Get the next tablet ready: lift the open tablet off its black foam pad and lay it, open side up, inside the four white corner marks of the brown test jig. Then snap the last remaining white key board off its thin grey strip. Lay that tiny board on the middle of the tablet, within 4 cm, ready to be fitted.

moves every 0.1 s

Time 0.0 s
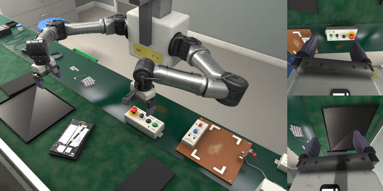C543 R384666457501600495448496415094e377638538 L497660406494600500435495576094e579631400

hold
B504500501
B514500503
B529500506
B543500510
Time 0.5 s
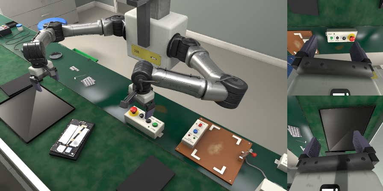C543 R381667450501600495449497414094e373638533 L494661401494600501434495575094e577631396

B554500512
B561499514
B564498515
B563498515
B558498513
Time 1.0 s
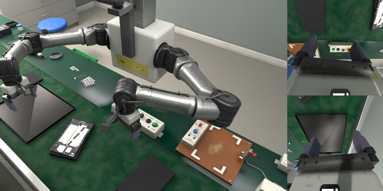C543 R365666418501600495454496411094e354638502 L480660375493600500430495571094e565631376

B550497511
B538497509
B525498506
B511499502
hold
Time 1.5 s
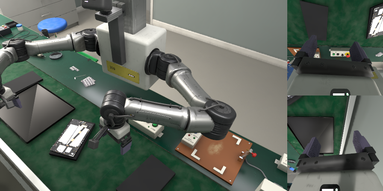C543 R357666403502600495456496410094e343638484 L474660363493600500429495570094e557631364

hold
hold
hold
hold
hold
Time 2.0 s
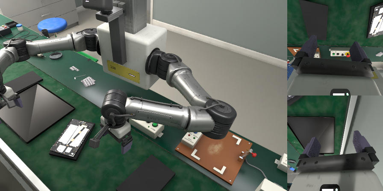C543 R358666404502600495456496410094e343638485 L474660363493600500429495570094e557631364

hold
R505502498500491500460 L495502508500494500460
R511503495500481501460 L489504515501488500460
R515505493500473502460 L484507522501484499460
R517506492500470502500 L482508525501482499460
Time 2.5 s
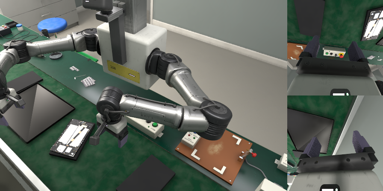C543 R362668402501600496483496402087e344639482 L469662370494600500418496556078e553631363

R517506492500469501460 L481508527501481499460
R518506492500468501460 L481507527502480500460
R518506492500468501460 L481507526502480500460e478495496
R518506492500468501460 L481508526501480500460
R518506492500468501460e506500488 L481507527501480499460
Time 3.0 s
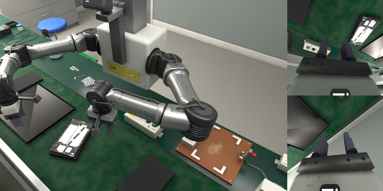C543 R371671398501600497539496408042e347641476 L460666384495600500403495524033e541629360

R518507492500468501460e506498489 L481507527501480499462
R518507492500468501462e506500489 L481507527501480499500
R517508492500468501500 L481508526501480500500
R517507492500467501500 L481507526501480500500
R517509492500468501500 L481508526501480500500
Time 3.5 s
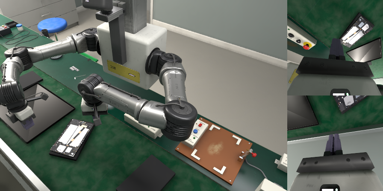C543 R381675393501600498586498449000e351642469 L449670399496600500401496485000e522627360

R517508492500468501500 L481507527501480500500
R517509493500468501500 L481508527501480499500
R517510493500468501500 L481508526501480499500
R516511493500468501500 L481508526501480500500e468494507
R516511493500468501500 L481508526501480500500e468495508
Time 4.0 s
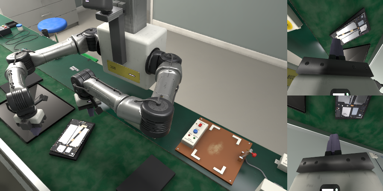C543 R389680389500600498600500498000e354644464 L440674411497600500411498455000e509626362

R515511493500468500500 L482509526500480499500
R515512493500468500500e507502491 L482510526501480499500
R514513494500468501500 L482511526501480500500
R513514494500468501500 L482513525500480500500
R513515494500467500500 L482515524500480500500
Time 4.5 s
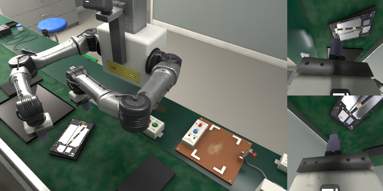C543 R396687386500600499585500553000e358646459 L431680425499600500433499426000e492627367

R512516495500467500500 L483517523501481499500
R511517495500468500500 L484518522501481499500
R509517496500468501500 L486521521500480500500
R508518496500469501500 L487524519500481500500
R507521497501474500500e505507496 L489530516500484500500
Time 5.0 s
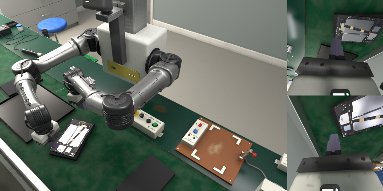C543 R401696384500600500543500590000e362651455 L423691435500600500461500408000e478632374

R506523498501481500500e505508496 L490533514500488500500
R504521498500490500500e504509497 L493533509500494500500
R502518499e502508499 L497529505500498500500
R501511500e501506500 L499517502
L500506501
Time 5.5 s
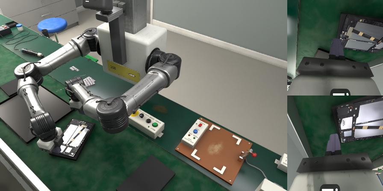C543 R403704383500600500531500595000e363655454 L421704439500600500469500405000e472641377

hold
hold
R500508500 L499508499
R500517500 L499516498
R500522501 L499522498
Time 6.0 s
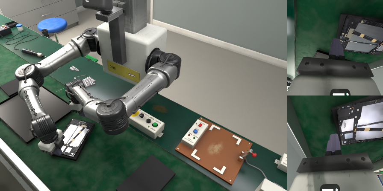C543 R403709383500600500531500595000e364657454 L421708439500600500469500405000e472643378

R500521501 L499521499e498511502
R500518501 L499518499e498509502
R500514501 L499513499e499506501
R500509500 L500510499
R500506500 L500507499
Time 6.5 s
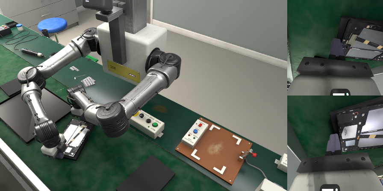C543 R403716383500600500531500595000e364661455 L420716438500600500469500405000e471647378

R501504503 L499503497
R501502505 L498501496
L499500496
hold
hold
hold
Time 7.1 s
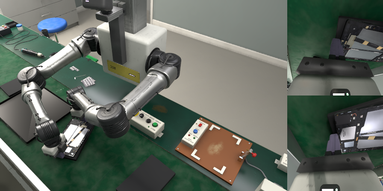C543 R403717384500600500531500595000e364662456 L420717437500600500469500405000e472648378

R502500505 L498499495
R503497508 L497497492
R503484508 L497483491
R503469507 L497467491
R503456505e495475499 L497453490
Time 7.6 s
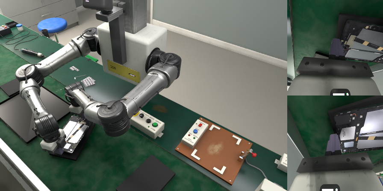C543 R403708385499600498532502595000e362659456 L420708438501600502468502405000e472645377

R503452505 L497450490
R503456506 L497455490e506467498
R503467507 L497465491
R503482507 L497480492
hold
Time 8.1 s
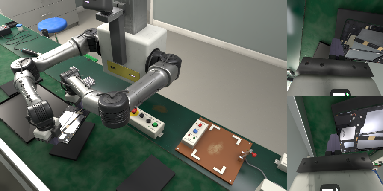C543 R403691385499600498532502595000e361649456 L420691437501600502468503405000e474633377

L498498491
hold
hold
B498501505
B496501514
B494500525
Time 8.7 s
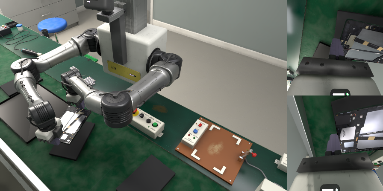C543 R406691384499600498530502596000e362649454 L422691436501600502471503404000e477632377

B491500535
B488502545
B486503554
B484503562
R504501507 B481503568
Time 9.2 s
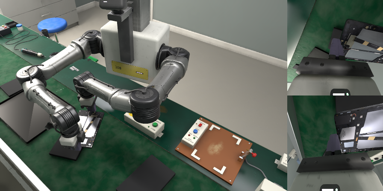C543 R432691376500600498511502599000e375649439 L438691431500600503489503401000e500632382

B480505574
B479507579
B478509582
B478510584
B479511585
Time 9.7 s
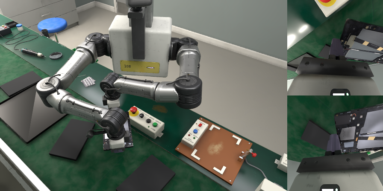C543 R478691374500600498483502598000e403649418 L468691428500600503517503402000e540632399

B480513584
B481514583
B482514579
B484514575
B487513568
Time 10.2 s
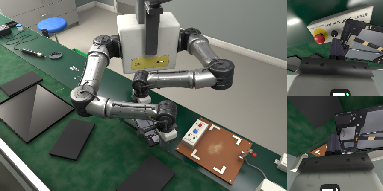C543 R524691383501600498455502590000e441649404 L499691432499600503545503411000e577632425

B489512561
L503499490 B491511553
B493510545
B495507536
B497505526
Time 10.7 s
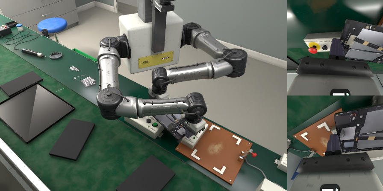C543 R550691393501600498441502581000e466649400 L517691438498600502559503419000e597632445

B499503515
hold
hold
hold
hold
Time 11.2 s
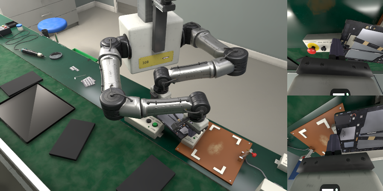C543 R552691394501600498440502580000e470649399 L518691438498600502560503420000e599632448

hold
hold
hold
R499501500502505502500 L516500493498505498500
R502502494502511502500 L527500493497511498500
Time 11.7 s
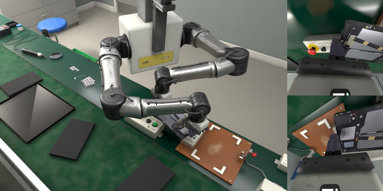C543 R553691392501600498444502583000e471649399 L521691438498600502556503417000e601633448

R505502489502515501500 L537501492497515498500
R506503489503517501500 L541501491497517498500
R505503489503518501500 L542501490498518499500
R504503490503518501500 L542501489498518499500
R505502491502519501500 L543501488497518499500
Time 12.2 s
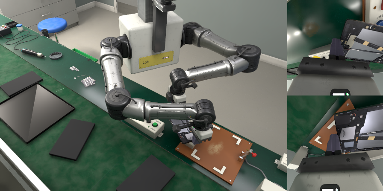C543 R555692383501600498473502596000e475649400 L540693436499600503527503404000e616634456

R506502493502519501500 L543501487497518499500e531496522
R506503495502518500500 L543500485497518500500
R506503496503518500500 L542500484497518500500
R506502497503518500500 L542500482497518500500
R507502498503518500500e510498502 L542500481497519500500
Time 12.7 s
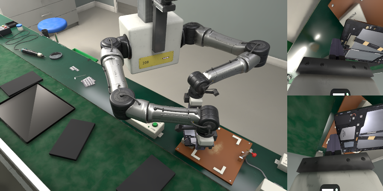C543 R557693377500600498507502600000e479650401 L561694432500600503494503400000e631635467

R508502500502518500500 L541500480497519500500
R509502501502518499500 L540500480496518500500
R509502503502518499500 L539500479496518500500
R510502504503518499500 L539500478497519500500
R511502505503518499500 L538501477497519501500e510499513
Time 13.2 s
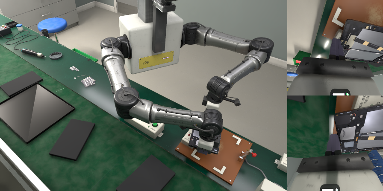C543 R560695374499600498540502592000e483650402 L581695425501600503460503408000e640636477

R512503505502518499500 L537502476497519501500e507500509
R512506506502518499500 L534504476497518501500
R513511507502516499500 L532509476497517501500
R518524504502510498500 L526522479497511501500
R523534501 L519532484
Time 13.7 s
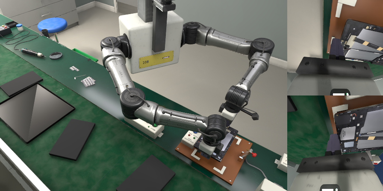C543 R564702372499600499563502578000e488653404 L598702415501600502438502422000e644639481

R519536503 L510534490
R512530506 L502528493498500501500
R507517506501499499500 L496516494
hold
hold
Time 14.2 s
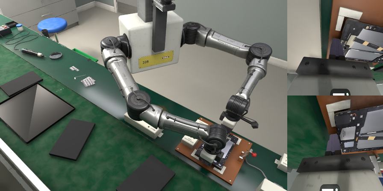C543 R567712371499600498563502578000e494659407 L601713414501600502438502422000e643646480

hold
hold
hold
hold
hold
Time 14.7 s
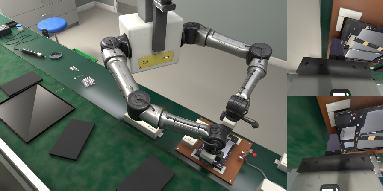C543 R567712371499600498563502578000e494659407 L601713414501600502438502422000e643646480

R507501508 L496499496
R507503509 L496501497498499501500
R507505509 L496503497
R507505508 L496503496
R507504508 L496503495
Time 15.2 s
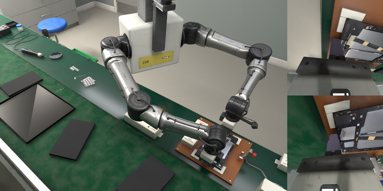C543 R567714371499600498563502578000e494660407 L601715415501600502438502421000e643647480

R506503507 L496502495
R506503507 L495501495
R506502507 L495500495
hold
hold
R501500501 L499500500
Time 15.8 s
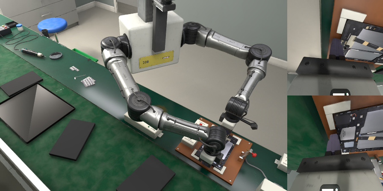C543 R567715371499600498563502578000e494661407 L601715415501600502438502421000e643648480

R497498496 L503499504e505497507
R496487495502499499500 L504494504e506493508
R497475497501498499500e494485494 L502488502
R499467500499492498500 L500484501
R499466502497484496500 L500483500
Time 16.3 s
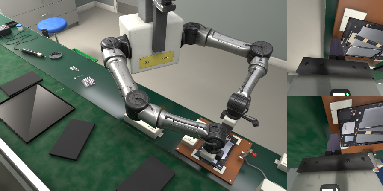C543 R566707370501600499559500581000e491656405 L602711416500600500438500421000e645645483

R500471506496477495500 L500486500
R501475509495472494500 L500487501500501500500
R501480513494470494500 L500488501498505501500
R500483516493470495500 L500488501496509502500
R500486519492470495500 L499488502495512503500
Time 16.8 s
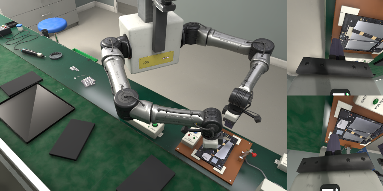C543 R566695376513599493515506599000e482652402 L602705416499600497433497426000e647642485

R500489521492470495500e482495495 L499488502494514502500
R500493523491470496500e482496496 L499489503493515502500
R500495524490470497500e483497497 L498489503493515502500
R500498524489471497500e486498497 L499490504493515502500
R500498524489471497500 L498490504493514502500
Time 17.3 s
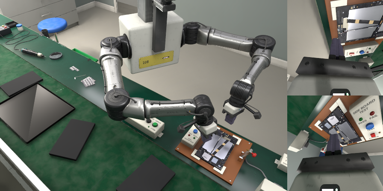C543 R566691387525596485463523590000e473650400 L601699418493599487417487446000e650641491

R500499524488472497500 L499490505493514501500e507496514
R500497524487472498500 L498489505492515501500
R500499524486472498500 L498491507492515500500
R500499524485472499500 L498493508492514500500
R500499524484473499500 L497492508492514500500
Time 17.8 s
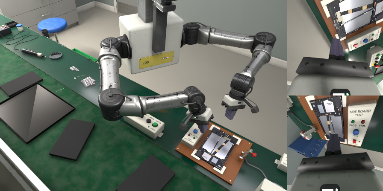C543 R566690400538590479427543553000e468649399 L600694421487596476406480472000e654640498

R500498524484473499500 L498493509492514500500
R500498524484474500500 L497494509492514499500
R500498524483474501500 L498495509492513499500
R500499524482474501500 L497495510491514499500
R500499524481475501500 L498496510491514498500
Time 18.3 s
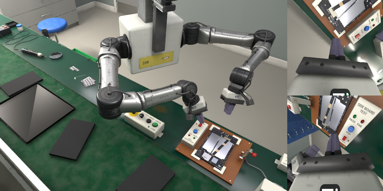C543 R566689413550582472414550494000e467645399 L599690426480591464402479502000e658641509

R500498524480476501500 L497496510491513498500
R500498525480476501500 L497497510491513498500
R500498524479476502500 L497497511490513497500
R500498524479477503500 L497498511490513497500
R500498524478478503500 L497498511490513497500
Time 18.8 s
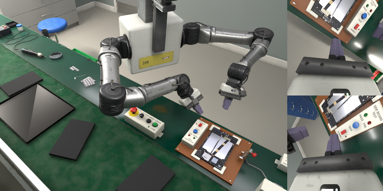C543 R566688425559573467424537446000e469641399 L598689431475586455404486525000e659642516

R500498524478479503500 L498498510490512497500
R500498523478480503500 L498498510490512496500
R499498522478482503500 L497498509491511496500
R499498518482485503500 L498499508493509497500
R500499514486489502500 L498499506494507498500
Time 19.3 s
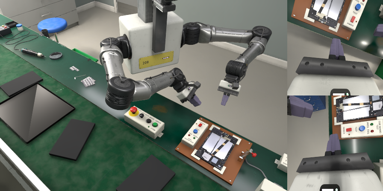C543 R566687436567564462447507416000e477634401 L596688436471580447411497545000e661644524

R500499507492494501500
L499499501
hold
hold
hold
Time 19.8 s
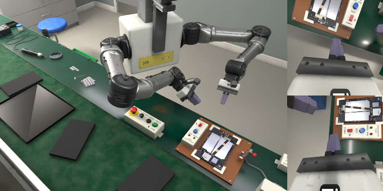C543 R566687438569561462451500413000e479633401 L596688437470578446412499548000e661644526

hold
B500500499
B500500495
B500500490
B500500485
B500500480
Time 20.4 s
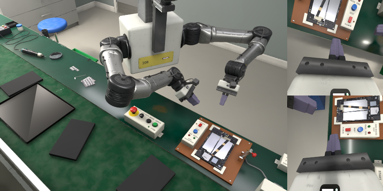C543 R564687437568561460449500414000e476633402 L594688435468578447414499550000e661644522

B500500475
B499500470
R500500500 B499500465
B500501460
B500501456
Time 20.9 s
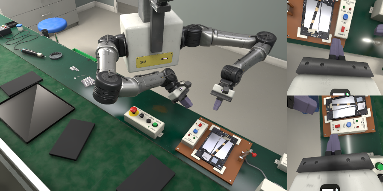C543 R554687432563562453440500420000e463633407 L583688426462578451420499560000e660644505

B499500452
B499500447
B500501442
B500501438
B499501435
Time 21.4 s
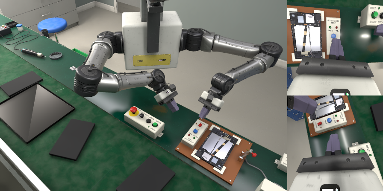C543 R536687425553561441425500433000e441633418 L564688414454578459433499574000e654644477

B499501431
B499501428
B498501425
B498501422
B498501419
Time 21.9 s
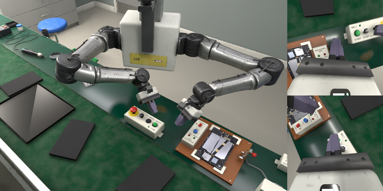C543 R509687422535561430411500455000e417633441 L534688404445578472455499589000e637644441

B499501417
B498501415
L500500500499500500500 B498500413
B498500412
B498501410
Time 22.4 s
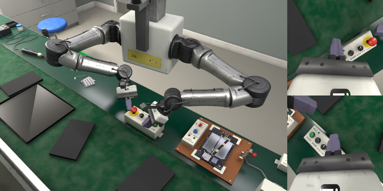C543 R479687428512561422401500484000e396633474 L497688404439578490484500599000e606644408

B498501409
B497500409
B497500409
B498500408
B498500409
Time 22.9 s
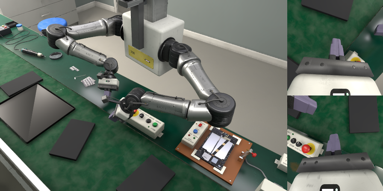C543 R450687445487562422401500517000e386633514 L459688416439578510517500599000e564644384

B498499410
B498499411
B498500411
B498500412
B498499414
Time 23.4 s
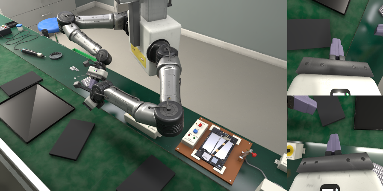C543 R426687472461561432414500550000e392633563 L425688442446578531550500587000e508644376

B498498417
B498499419
B499499421
B499499425
B499499428
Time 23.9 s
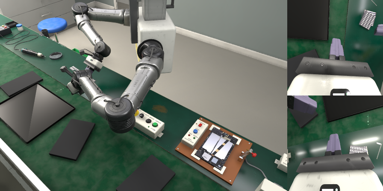C543 R415687496444561444429500571000e404633590 L406688468456578544570500571000e474644381

B499499431
B499499434
B499499438
B500499442
B500500446
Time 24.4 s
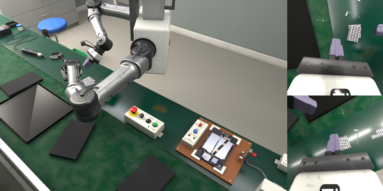C543 R411687520433561458447500585000e421633614 L396688495467578553585500553000e442644395

B499500451
B499499455
B500499460
B500500464
B500500469
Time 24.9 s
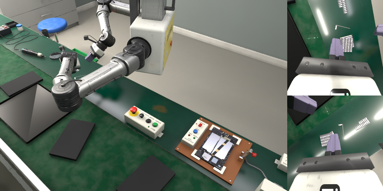C543 R411687537427562470462500592000e436633628 L392688514476578557592500539000e422644408

B500500474
B500500480
B500500485
B500500490
B500500495
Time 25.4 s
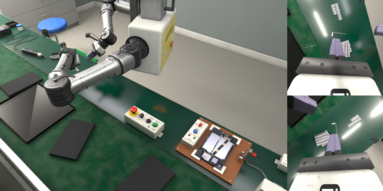C543 R412687544425561475468500595000e443633633 L391688522480578559595500533000e414644415

hold
hold
R489512495500499500500 L496514507500499500524
R478525490 L492529515
R469535487500498500500 L489540521500498500500
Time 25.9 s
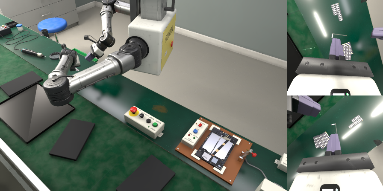C543 R408692542426562474468500595000e442637631 L390693525479578559594500533000e411647418

R468537486500497500500 L488542521500498500500
R474538488 L490541518500498500500
R482536492 L493536513
R490529495 L496528508
R495521498 L499520504
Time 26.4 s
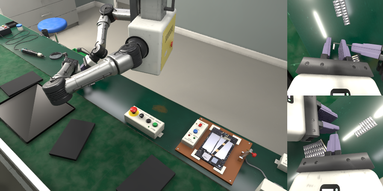C543 R396710537426562473465500594000e439650625 L385712533478578558594500535024e405656428

R498514499 L499513501
R499508499 L499508500
R500504499
hold
hold
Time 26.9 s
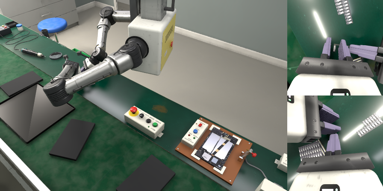C543 R396714537426562472465500594000e439653624 L385716534478578558594500535024e405658429

hold
L500502500500500500476
hold
hold
hold
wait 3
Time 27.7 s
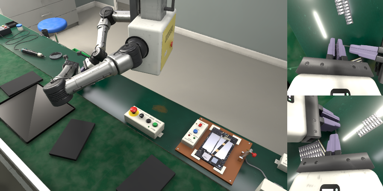C543 R395714537426562472465500594000e439653624 L385716534478578558594500535006e405658428

hold
R501502500
R501505500
R500507500
R500506500
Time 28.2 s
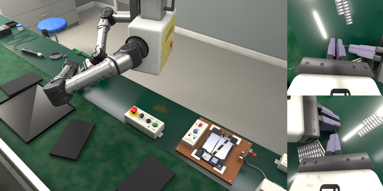C543 R395715537426561472465500594000e439654624 L385716534478578558594500535006e405658428

R501506500 L501501500
L501500500
L501498500
L501497500
L501494500
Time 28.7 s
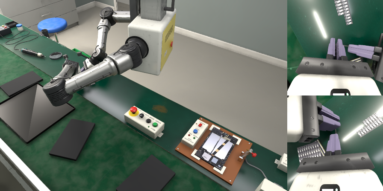C543 R395715537426561472465500594000e439654624 L385715534478578558594500535006e405658428

L501493500
L501494500
L501497500
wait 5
L502500500
hold
hold
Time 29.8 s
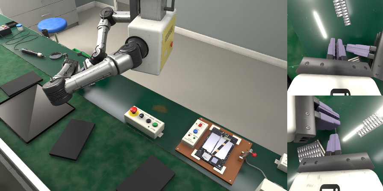C543 R395715537426561472465500594000e439654624 L385713534478578558594500535006e405657428

hold
R502501500 L501495500
R503494501 L501489499
R509482504 L502483497
R516470507 L502480494
R523461513 L501476491
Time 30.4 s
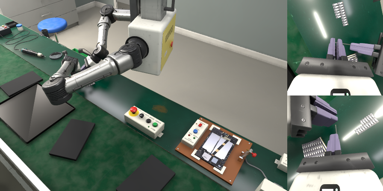C543 R399708538426562472465500594000e440649626 L386707533478578558593500535006e405654426

R526457519500501499500 L500474488500499500500
R523461529500503498500 L496474485498495499500
R516469537500506496500 L492478484497491497500
R508479545500507495500 L488483483496486496500
R502487549500507495500 L485487481496483496500
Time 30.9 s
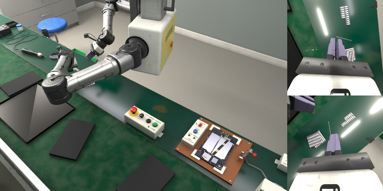C543 R409691554427565477471502596000e449634641 L383695525474581552589499546006e409647421

R498492550500507495500 L482491480495481496500e502490496
R498494550500508496500 L480494480495480497500
R497494550501508496500 L479496481496480498500
R497494550501508496500 L479498481497480498500
R497493550500507496500 L479498480497480499500
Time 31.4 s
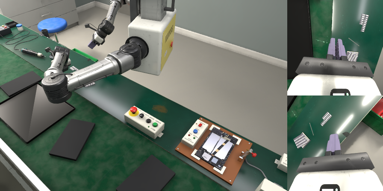C543 R408687579430570487485503599000e466628658 L373692515463586536567498574006e410644419

R498494550500507496500 L479498480497480500500
R498494550501508497500 L478498481498480501500
R497494550501508497500 L478499481498479502500
R497493549501508497500e532491516 L479498480498479502500
R497493550501508497500e531492514 L479498480499480503500
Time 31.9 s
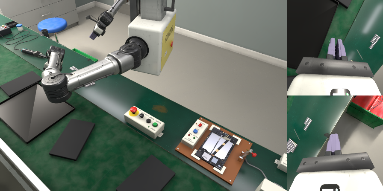C543 R407684605433575497498503600000e484624669 L362691505452586516536502593006e409644420

R498493550501508497500e530494512 L478497480500480504500
R498494550500508497500e529497511 L479498481500480505500
R498493550501508498500 L479497481500480505500
R497493550501508498500 L479497481501481506500
R497494549501508498500 L479498481501482507500
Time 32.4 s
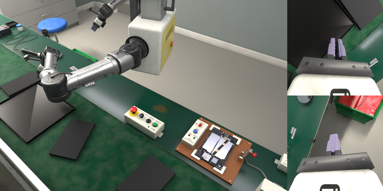C543 R406680631437577506512502599000e499622675 L351689495442582498501503600006e409644420

R498494546501508498500 L481498482501483507500
R499495538501506499500 L485498485501485506500
R499496529501505499500 L488498488501489505500
R499498516 L493499493501494503500
hold
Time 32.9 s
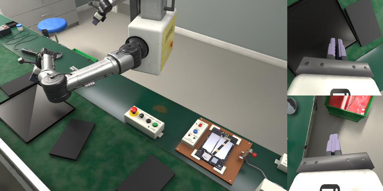C543 R406678649440579513522500598000e505623677 L343689488437576486478500598006e408645421

hold
hold
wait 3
L499499501
hold
hold
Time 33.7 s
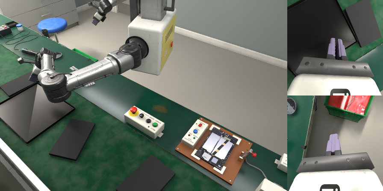C543 R406678649440579514522500598000e505623677 L343688488437576486478500598006e408645421

hold
hold
B500500503
B500499509
B499498517
B499497524
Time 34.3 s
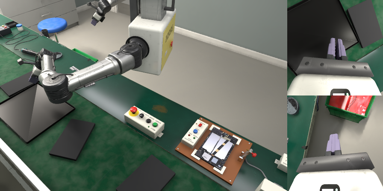C543 R403678647440579512520500598000e502623677 L344688484437576485476500597006e411645419

B499496531
B498495537
B497494544
B497493550
B497492556
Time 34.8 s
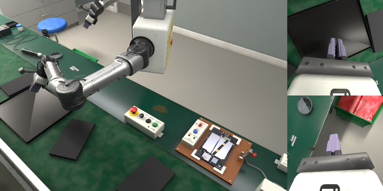C543 R390678632439579504506500600000e483623676 L354688463440576476463500593006e429645408

B496492562
B495491567
B494490571
R501500500 B492490575
B491490579
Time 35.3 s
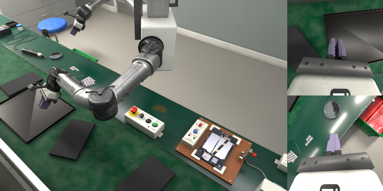C543 R372678603440579489482500598000e453623668 L378688431447576462441500581006e465645395

B491489582
B490489584
B488490587
B487490588
B487490589
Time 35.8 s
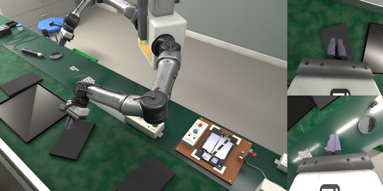C543 R364678562446579471453500588000e421623648 L422688399461576448420500560006e515645391

B486491589
B485493589
B485494588
B485495587
B486496585
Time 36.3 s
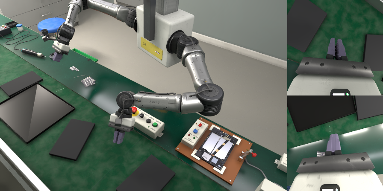C543 R371678517458579455428500569000e398623617 L477688381479576438405500531006e568645403

B486496582
B487497578
B487499575
B488500571
L501500499 B489500567
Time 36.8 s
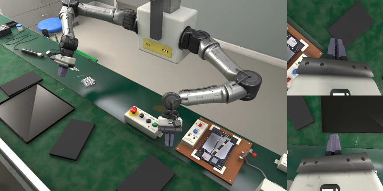C543 R390678480472579445411500546000e388623583 L530688378497576435400500504006e611645424

B491500561
B492501556
B493502550
B494501544
B495501538
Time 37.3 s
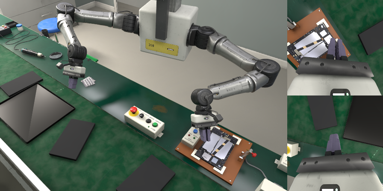C543 R410678456483579441404500528000e388623557 L567688384510576436401500484006e637645445

B496501531
B496501524
B497501517
B499501510
hold
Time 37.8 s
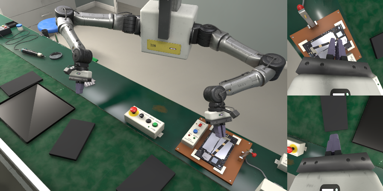C543 R420678448488579440402500520000e389623547 L582688389515576437403500476006e647645455

hold
hold
hold
hold
hold
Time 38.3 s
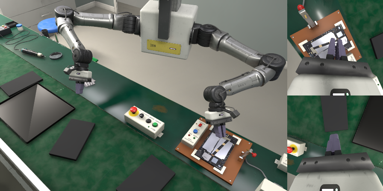C543 R419678448488579440402500520000e389623547 L581688388515576437403500476006e647645455

hold
L504513500500500500506
L510526499500499500500
L513535499
L511535499500499500500
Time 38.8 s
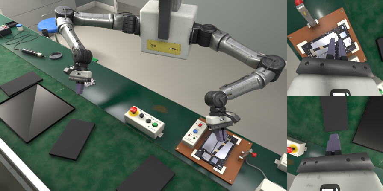C543 R419678448488579440402500520000e389623547 L584697388516576437403500475006e648648456

L508533500500499500500
L506528500
L504521500500500500506
L502515499
L501510499
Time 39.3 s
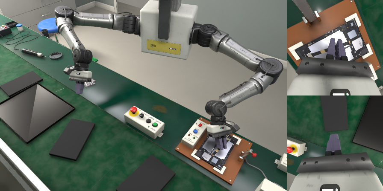C543 R419678448488579440402500520000e389623547 L587710388516576437403500474006e648653457

L500506500
L500503500
hold
L500500500
hold
L500500500500500500510
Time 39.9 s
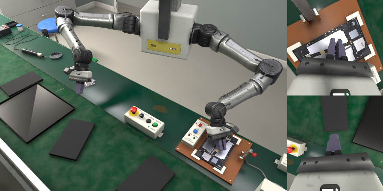C543 R419678448488579440402500520000e389623547 L587712388516576437403500474006e648654456

L500500500
hold
hold
hold
hold
R500500500500500500540 L499485502500500500540
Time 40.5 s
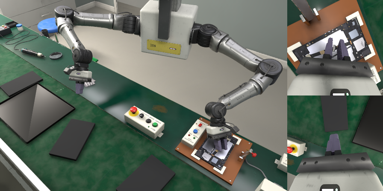C543 R419678448488579440402500520000e389623547 L587712388516576437403500474016e648654456

R500500500500500500540 L499469505500500500540
R500500500500500500540 L498458510500500500540
R500500500500500500540 L496456515500500500540e508483505
R500500500500500500540 L494458521500500500540e506482504
R500500500500500500540 L493463523500500500540
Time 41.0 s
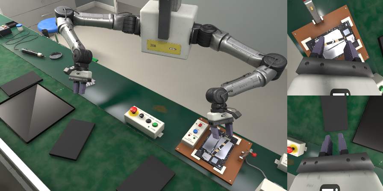C543 R419678448488579440402500520024e389623547 L586692394516576437403499475061e651647459

R500500500500500500540 L495471521500500500533
R500500500500500500540 L496478516
R500500500500500500540 L498488509
R500500500500500500540 L499496503
R500500500500500500534
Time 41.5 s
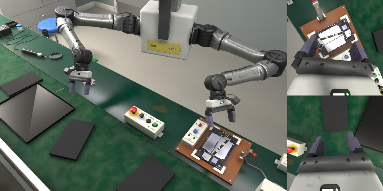C543 R419678448488579440402500520069e389623547 L584683401516576437403499475094e653644460

hold
hold
hold
hold
hold
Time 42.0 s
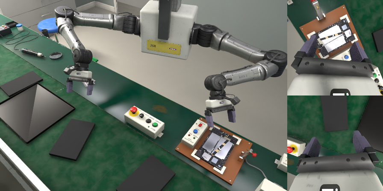C543 R419678448488579440402500520094e389623547 L584683401516576437403499475094e653644460

hold
hold
hold
hold
hold
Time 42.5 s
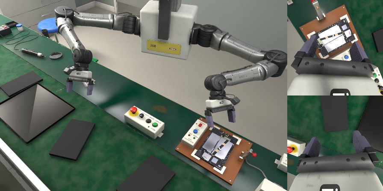C543 R419678448488579440402500520094e389623547 L584683401516576437403499475094e653644460

done
